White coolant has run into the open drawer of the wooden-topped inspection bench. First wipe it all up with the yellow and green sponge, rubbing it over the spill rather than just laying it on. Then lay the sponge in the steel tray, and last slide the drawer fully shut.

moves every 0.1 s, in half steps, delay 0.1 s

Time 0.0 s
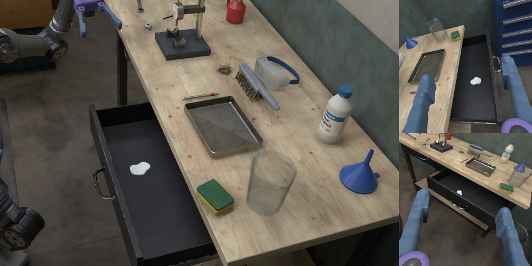C542 R410684438562535570573506432100e348736376 L451695574549535420414504449100e394749631

hold
L506506488
L519512472498504500500
L531522453496506498500
L541528437494508498500
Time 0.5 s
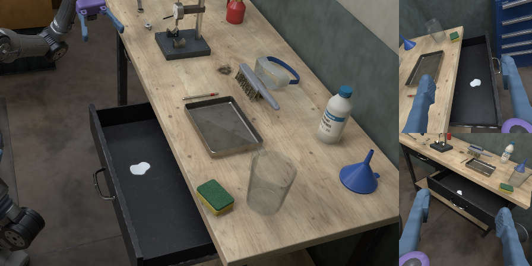C542 R410684438562535570573506432100e348736376 L454697570547534419413504451100e394749631

L546534425494508498500
L550536421494508496500
L550536421494510496500
L552534421494510498500
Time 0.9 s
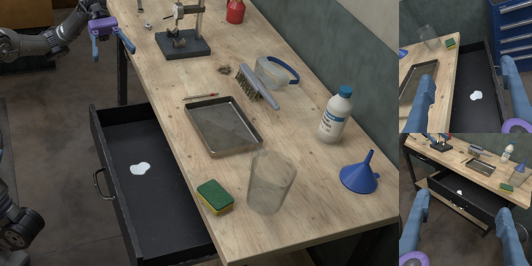C542 R410684438562535570573506432100e348736376 L464704553542530415410503457100e396748630

L552536419494508498500
L552534419494506498500
L554532423496504498500
L554532427498502498500
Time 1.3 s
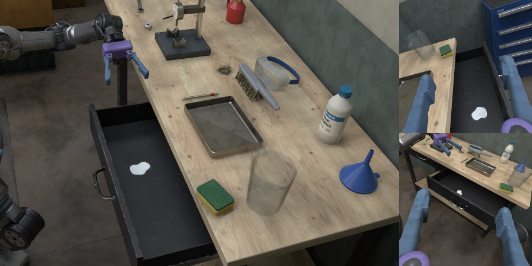C542 R410684438562535570573506432100e348736376 L475712535537527411407503463100e403741631

L553532431500502500500
L557530431502500502500e567508447
L561528429504496502500e569530429
L564528427508494504500e568530419
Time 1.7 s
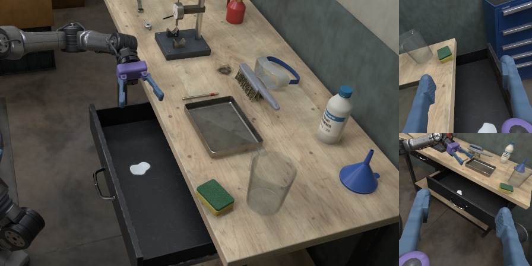C542 R410684438562535570573506432100e348736376 L488719520536528411407502463100e416736624

L566526427512492506500
L568524427516488506500
L569524431518484506500
L571520435520482508500
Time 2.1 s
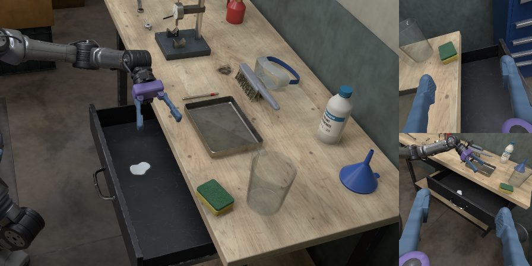C542 R410684438562535570573506432100e348736376 L502725504540538417409502458100e431741606

L571518439520482512500
L569518441520480512500
L567518443520480512500
L561514449520482512500
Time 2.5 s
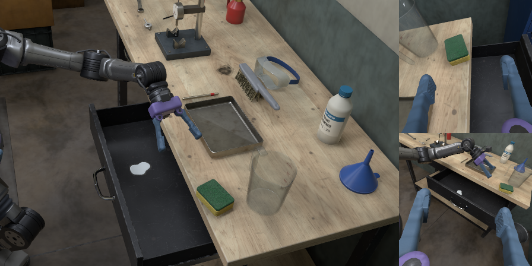C542 R410684438562535570573506432100e348736376 L518730490546553429416502446100e442736586

L553512455516484510500
L543510465512486508500
L529506477510490506500
L512502488
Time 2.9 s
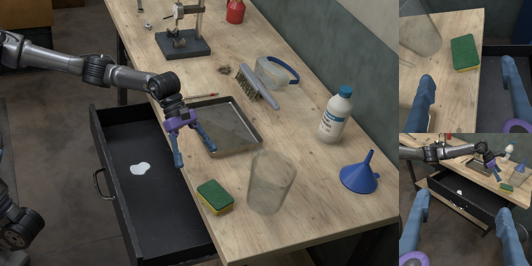C542 R410684438562535570573506432100e348736376 L528733482548564440422501438100e448728567

L504500498
hold
hold
L510516484500498500500
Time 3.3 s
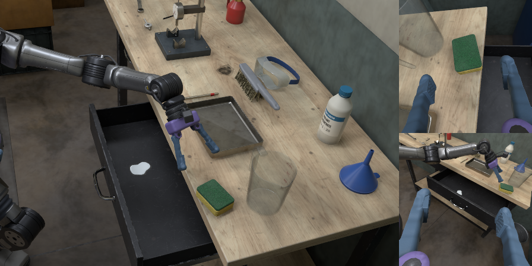C542 R410684438562535570573506432100e348736376 L529733481549565442422502437100e448726564

L523532470
L529542463500498502500
L533544461500496502500
L533544459
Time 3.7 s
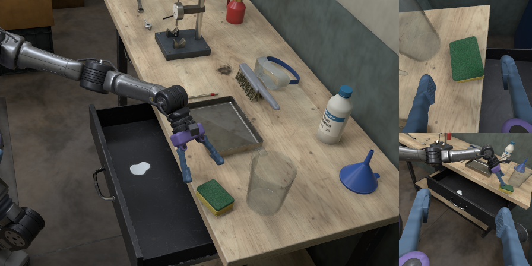C542 R410684438562535570573506432100e348736376 L534740474549566443423501436100e448726557

L531542461500496500500
L527536469
L521526476
L510514488
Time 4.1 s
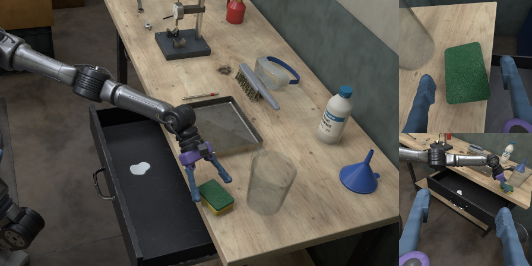C542 R410684438562535570573506432100e348736376 L541749467549566443424501435100e446722542

L502504496
hold
hold
L500500500500500500460
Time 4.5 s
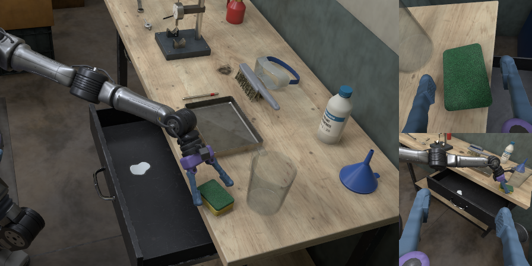C542 R410684438562535570573506432100e348736376 L541750466550566444425501434100e445720538

L500500500500500500460
L500500500500500500460
L500500500500500500460
L500500500500500500463
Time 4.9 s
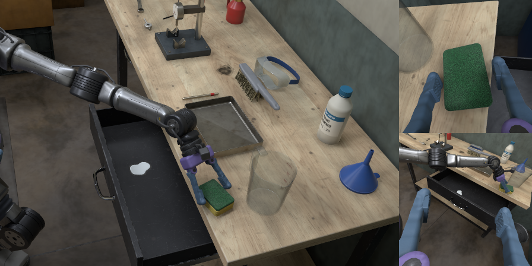C542 R410684438562535570573506432100e348736376 L541750466550566444425501434066e445720538

hold
hold
L500502500
hold
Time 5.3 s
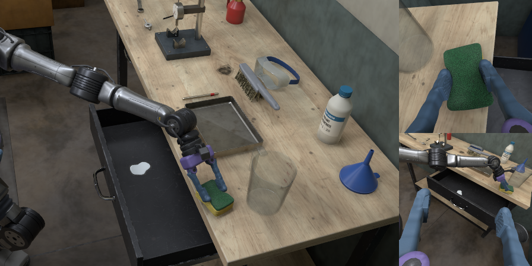C542 R410684438562535570573506432100e348736376 L541749466550566444425501434043e445720538

hold
hold
hold
L498498502
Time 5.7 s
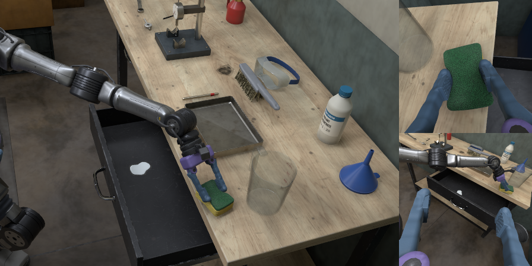C542 R409684438562535570573506432100e348736376 L541749466550566444425501434043e445720538

L484484508
L468468515
L447462527500502500500
L431466535500504502500
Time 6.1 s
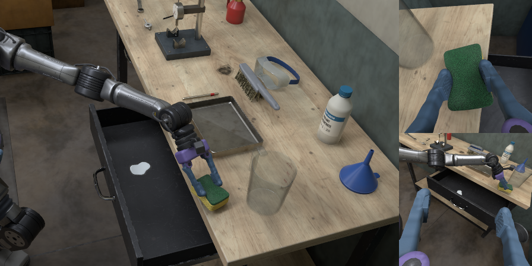C542 R410684438562535570573507432100e348736376 L536745468550566444425501434043e447724546

L421480544502504502500e498542588
L411498550504504502500
L409514556502504504500
L415526562502506504500
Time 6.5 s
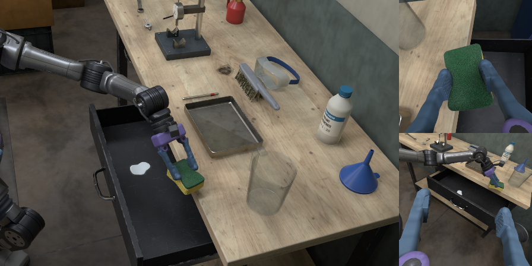C542 R410684438562535570573507432100e348736376 L518742478548567444423502436043e447733566

L425538566
L435550569
L444562571500504500500
L452568573
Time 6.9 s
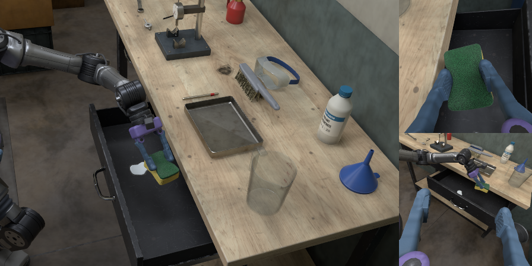C542 R410684438562535570573507432100e348736376 L502752493546568443422502438043e440740587

L460572571498502500500
L465576569498502500500
L466578571498504500500
L468574571
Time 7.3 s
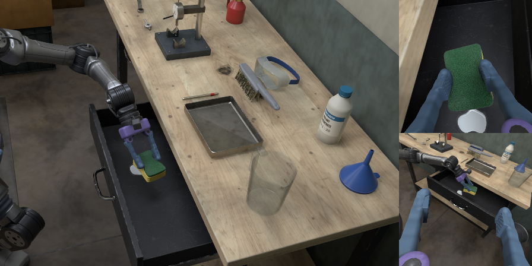C542 R410684438562535570573507432100e348736376 L493768509546567442420501439043e429744607

L471572565498502500500
L473566557500502500500
L477556550500504500500
L483546540
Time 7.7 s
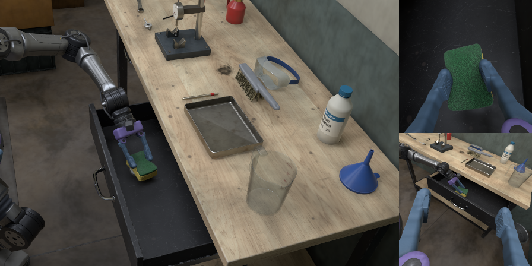C542 R410684438562535570573507432100e348736376 L486783523545566440419501441043e418741621

L489530524
L496512508
hold
L500504502
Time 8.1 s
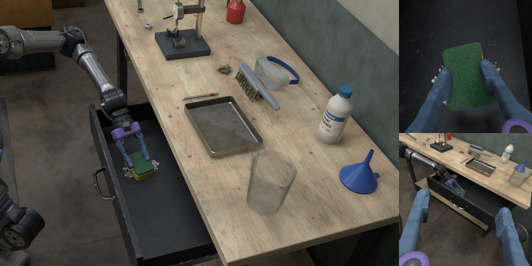C542 R409684438562535570573506432100e348736376 L485788527544566439419501442043e414739625

hold
hold
hold
hold
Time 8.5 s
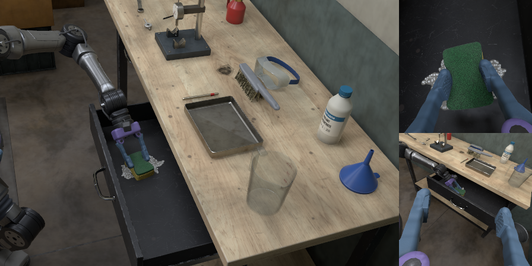C542 R409684438562535570573506432100e348736376 L485788527544566439419501442043e414739625

hold
hold
hold
hold
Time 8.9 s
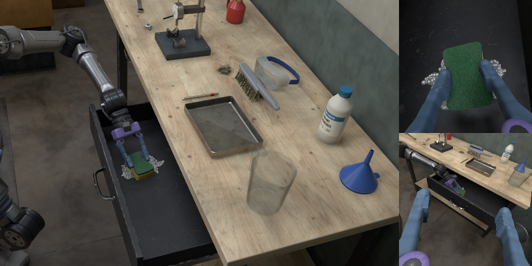C542 R409684438562535570573506432100e348736376 L485788527544566439419501442043e414739625

hold
hold
hold
hold
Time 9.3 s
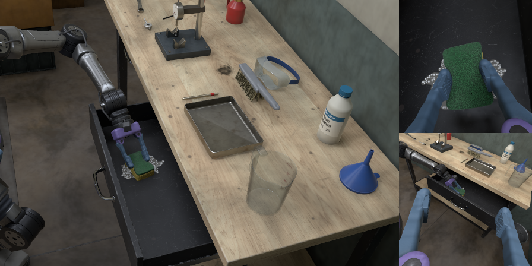C542 R409684438562535570573506432100e348736376 L485788527544566439419501442043e414739625

hold
hold
hold
hold
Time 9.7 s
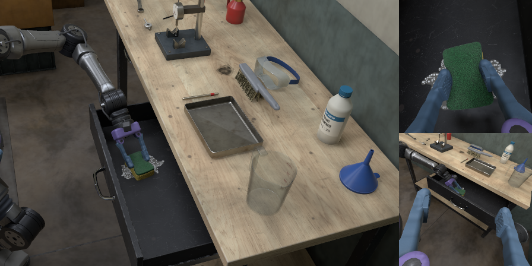C542 R409684438562535570573506432100e348736376 L485788527544566439419501442043e414739625

hold
hold
L512502522502496500500
L523504546502492500500
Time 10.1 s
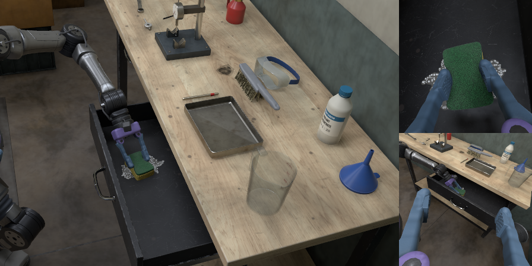C542 R410684438562535570573506432100e348736376 L485788527544566440419501442043e414739625

L529504561500490500500
L531504563500488500500
L539504547502486500500
L541504525502488500500
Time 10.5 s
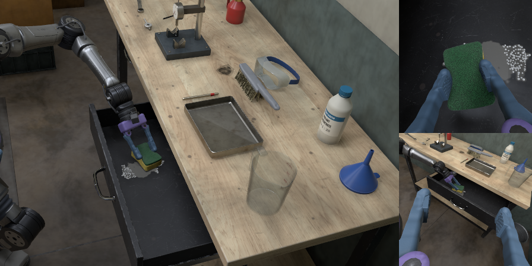C542 R409684438562535570573506432100e348736376 L491788540549566443424501435043e412733629

L538504485
L527504451500502500500
L507504434500510500500
L487502436500516500500
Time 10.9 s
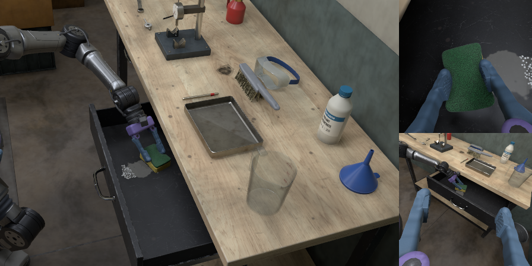C542 R410684438562535570573506432100e348736376 L498789535550566444425502434043e415739624

L467502441500520502500
L455502445500522502500e510504488
L449504453500524500500
L449504463500524500500
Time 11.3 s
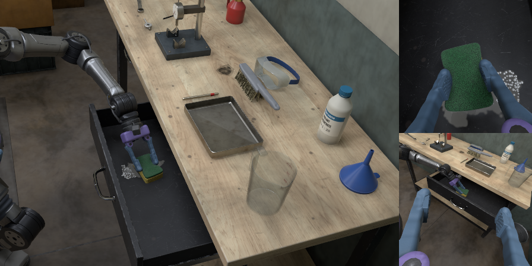C542 R410684438562535570573506432100e348736376 L491788523541566438416501446043e418742620

L448504485500524502500
L450502507500526502500
L451504527500526500500
L453504539500524500500
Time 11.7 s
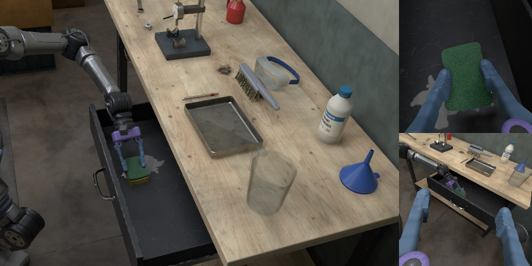C542 R409684438562535570573506432100e348736376 L480788522530566431408502462043e417739622

L457504547502524502500
L461504551502522502500
L473502551
L485500546
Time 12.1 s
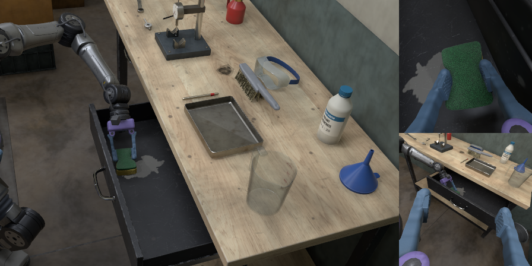C542 R410684438562535570573506432100e348736376 L471789532519566428403502476043e412731630

L497482526
L510460508
L520434498
L526420499500498500500
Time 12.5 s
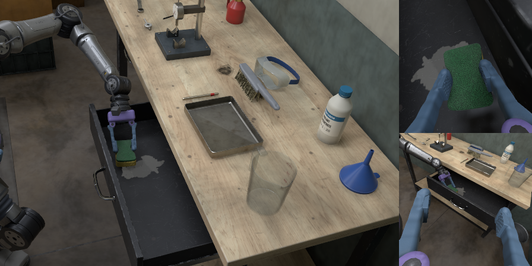C542 R410684438562535570573506432100e348736376 L472782537518567428403501477043e410724633

L530412501500496500500
L534408501500496500500
L544412501500494500500
L554418503500494502500
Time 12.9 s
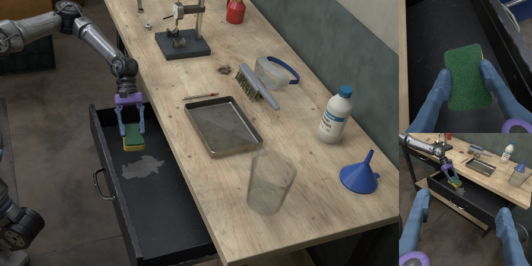C542 R410684438562535570573506432100e348736376 L479763537520567428403502474043e411720633

L564426507502492502500
L572432512502490500500
L578440514502490500500
L582450514504490500500
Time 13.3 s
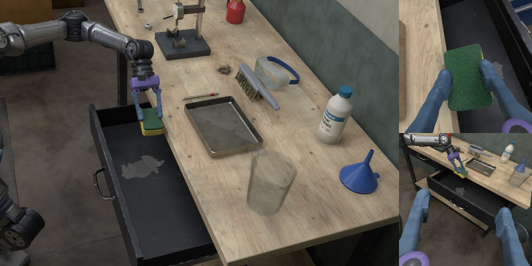C542 R410684438562535570573506432100e348736376 L494747539524568431405501468043e418725627

L578456514504490500500
L570460513504490500500
L558468511502492500500
L546476509502494500500
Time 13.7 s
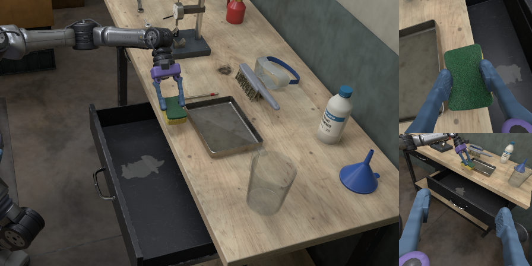C542 R410684438562535570573506432100e348736376 L510737542528570434408501462043e428727616

L526488505
hold
hold
hold
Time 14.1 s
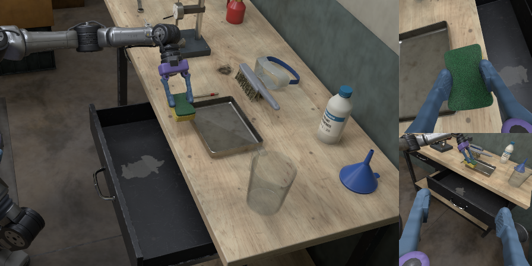C542 R410684438562535570573506432100e348736376 L515735543529570435408501460043e432726612

L524502501498494498500
L552506501496488498500
L578510500496482498500
L594512500496478496500
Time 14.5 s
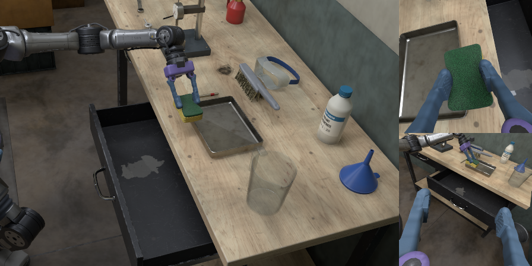C542 R410684438562535570573506432100e348736376 L522736543534569436411501454043e434726609

L590518498496478496500
L578528498496480496500
L562538497498480496500
L548546495500482498500
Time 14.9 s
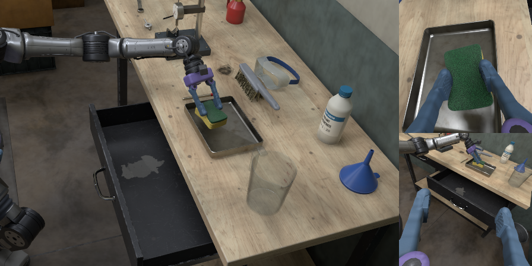C542 R410684438562535570573506432100e348736376 L541741542544566440419501441043e441726597

L534542495500486498500
L522532496500490498500
L512518500500494500500
L504506500500496500500
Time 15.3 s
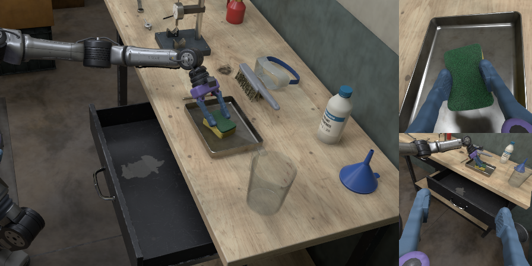C542 R410684438562535570573506432100e348736376 L547748542550566444425502434043e443728591

hold
hold
L500502500500502500540
L500502500500502500540
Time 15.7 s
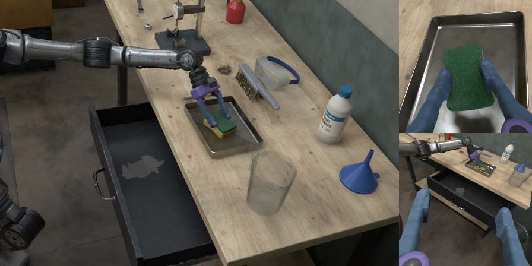C542 R409684438562535570573506432100e348736376 L548749542551566444425502434043e443728591

L500502500500500500540
L500500498500500500536
hold
hold
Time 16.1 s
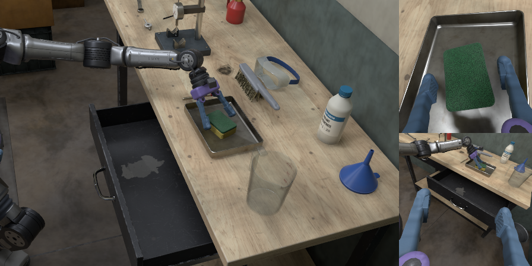C542 R410684438562535570573506432100e348736376 L548749541550566444425502434093e443728591

hold
hold
L500498502500498500500
L490482504500494500500
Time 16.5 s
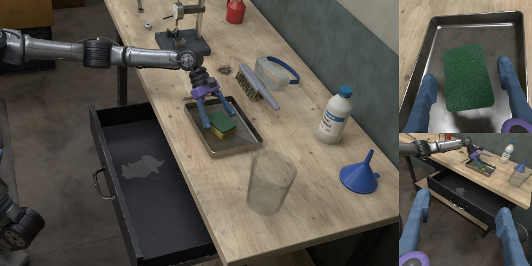C542 R410684438562535570573506432100e348736376 L547749541551566444425502434093e443728591

L476466503500492500500
L456458499502488500500
L438462487502486502500
L425478472502488504500
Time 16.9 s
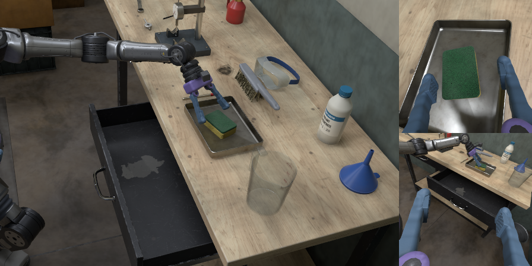C542 R410684438562535570573506432100e348736376 L540741541555566449431502428093e440728598

L417498460502492504500
L415510454502496504500
L415514452502496506500
L415514452502496506500
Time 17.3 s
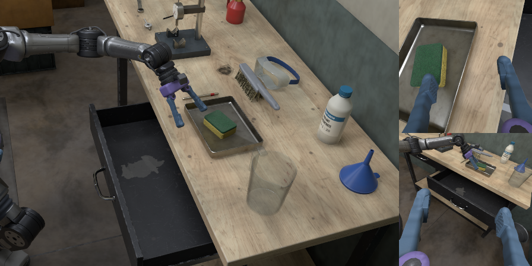C542 R410684438562535570573507432100e348736376 L522741533556568454435502424093e434728608

L415514454502496506500
L421512456502496504500
L429512458502496504500
L441508467
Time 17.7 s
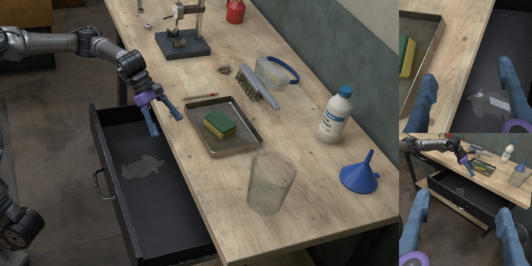C542 R410684438562535570573506432100e348736376 L504744523556571457438501421093e432730611

L453506475500498504500
L474504485
L492504494
hold
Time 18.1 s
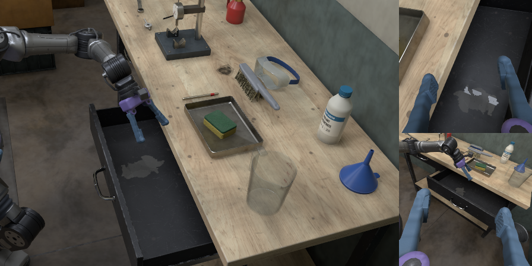C542 R410684438562535570573506432100e348736376 L496745518555572458439500420093e432731610

L500500500
L496500498500500500460
L476508487502498500460
L452520477502498502460
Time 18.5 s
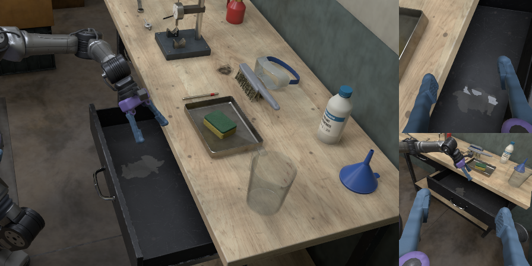C542 R410684438562535570573506432100e348736376 L495745518555572458440500420087e432731610

L431528467502498502460
L419532460502498502460
L411536456502496502468
L411536456500496502500
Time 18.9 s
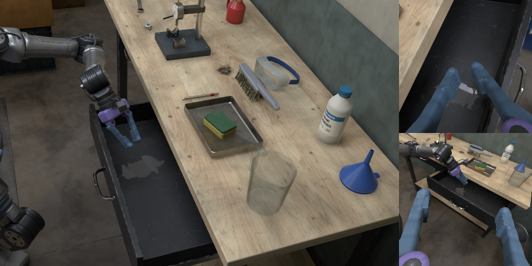C542 R410684438562535570573506432100e348736376 L479752510555574460441500419005e433734607

L411538456500496504500
L413544458502496504500
L419554460502494502500
L427566464502494502500e497546452
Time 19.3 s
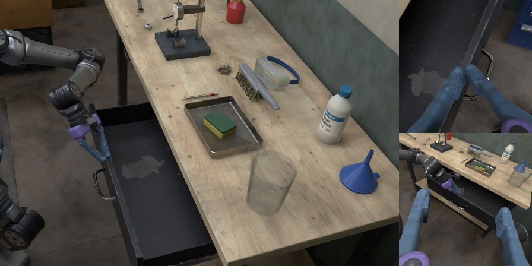C542 R410684438562535570573506432100e348736376 L459761500555575463444500417001e434743599

L443572471500494498500e489546464
L458570477498492496500e483546476
L478558488496492496500e484528490
L500544496e508486504
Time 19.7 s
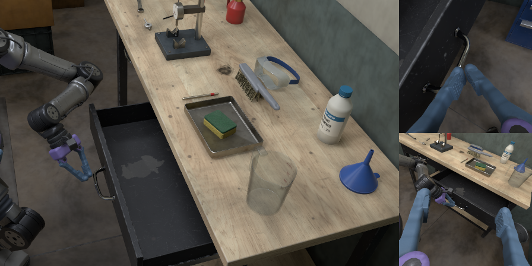C542 R410684438562535570573506432100e348736376 L448776495558574466449500414001e432753590

L524524507498496498500e518466516
L540506515
L552500521500492500500
L568498523500486498500
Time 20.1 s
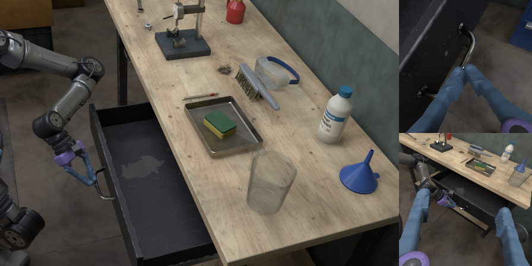C542 R409684438562535570573506432100e348736376 L452780496560572466451499413000e433750593

L593502534500480498500
L605502538500478496500
L607502538500478496500
L605502538500478496500
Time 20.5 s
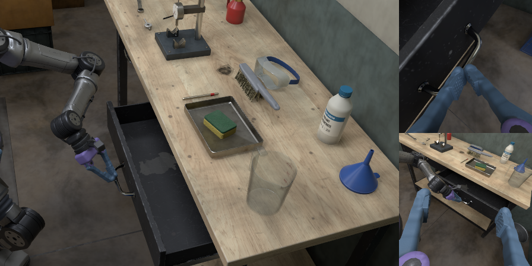C542 R409684438562535570573506432100e348736376 L470780502565572474464499407000e433747596

L603504538500476496500e508486500
L605504538502476496500
L605504538502476496500
L599504536500478496500
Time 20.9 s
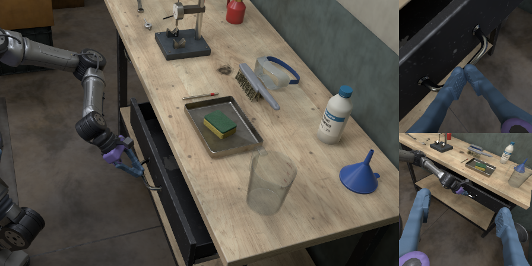C542 R409684438562535570573506432100e348736376 L490780510570570486480500402000e435744596

L587504532500480498500
L573504528500482498500
L558504521500488498500
L544504515500494498500
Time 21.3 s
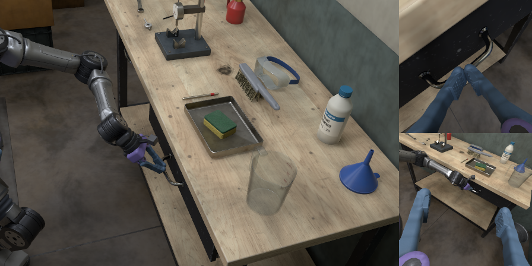C542 R409684438562535570573506432100e348736376 L506780515572570496494500400000e437743593

L532504511500496498500
L528504511
L526504509
L526504509
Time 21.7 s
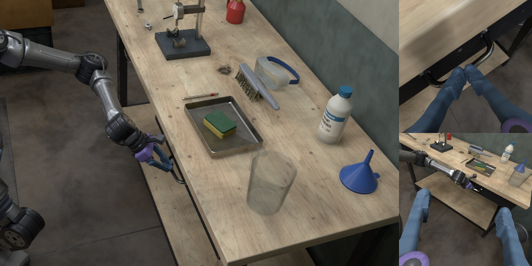C542 R409684438562535570573506432100e348736376 L511780517572569497496500400000e437743591

L520504506
hold
hold
hold
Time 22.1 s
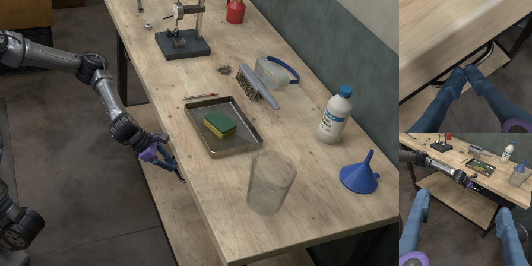C542 R409684438562535570573506432100e348736376 L513780518572569497496500400001e438743591

L508504502
L512504504
L516504506
L518504506
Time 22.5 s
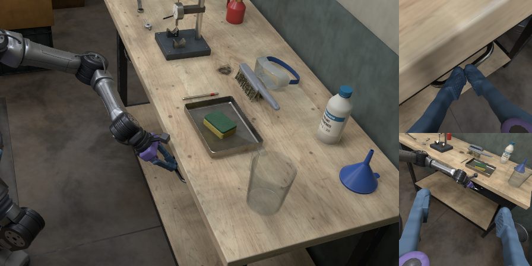C542 R409684438562535570573506432100e348736376 L514780518572569497496500400001e438743591

L516504506
L520504506
L524504509
L502504500500500500500
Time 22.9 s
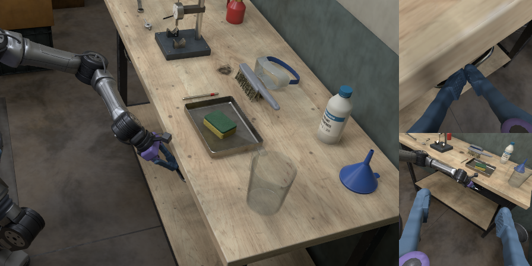C542 R409684438562535570573506432100e348736376 L514780519572570497496500400000e438742591

hold
hold
hold
hold
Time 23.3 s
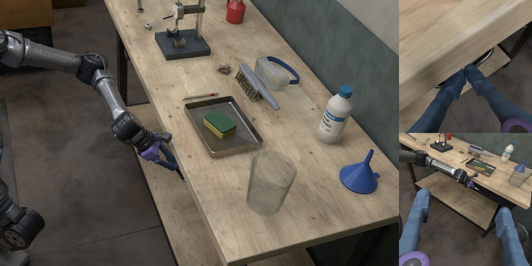C542 R409684438562535570573506432100e348736376 L515780519572569497496500400001e438742591

hold
L470502489500500500540
L438496477500500500540
L421486470500500498540
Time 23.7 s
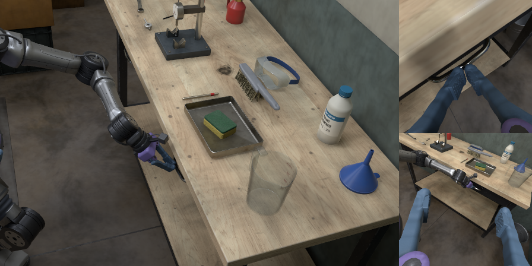C542 R410684438562535570573507432100e348736376 L510780517572569497496500400001e438743591

L413484468500500500540
L419486468502500500540
L431490473502500500540
L448492479500500500540
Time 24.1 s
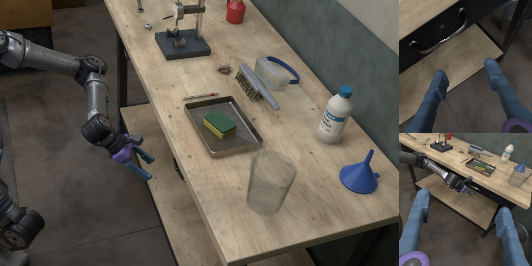C542 R410684438562535570573506432100e348736376 L492776510573569497496500400069e437745591

L462494485500500502520
L480496494
L494500498
hold
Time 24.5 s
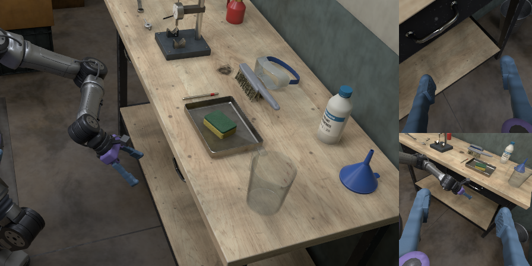C542 R410684438562535570573506432100e348736376 L485775508572569497496500400100e437747588

hold
hold
hold
hold
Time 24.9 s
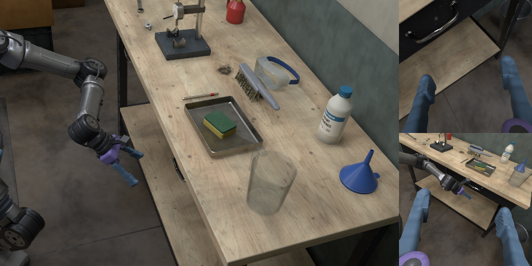C542 R410684438562535570573506432100e348736376 L485776508572569497496500400100e437747588

hold
hold
hold
hold
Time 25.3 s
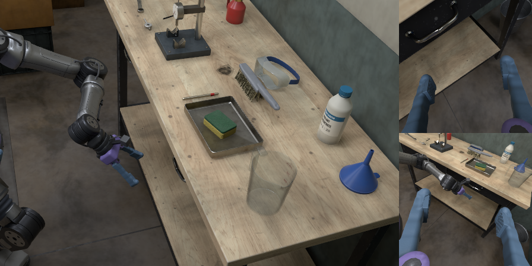C542 R410684438562535570573506432100e348736376 L485775508572569497496500400100e437747588

hold
hold
hold
hold
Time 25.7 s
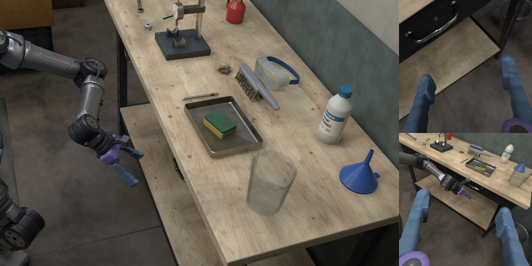C542 R410684438562535570573506432100e348736376 L485775508572569497496500400100e437747588

hold
hold
hold
hold
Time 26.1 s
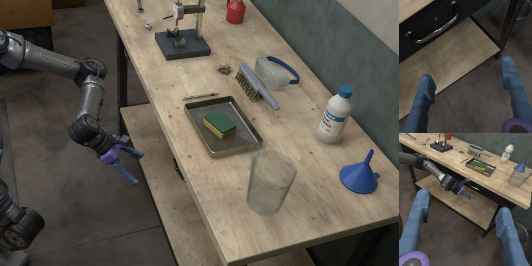C542 R410684438562535570573506432100e348736376 L485775508572569497496500400100e437747588

done
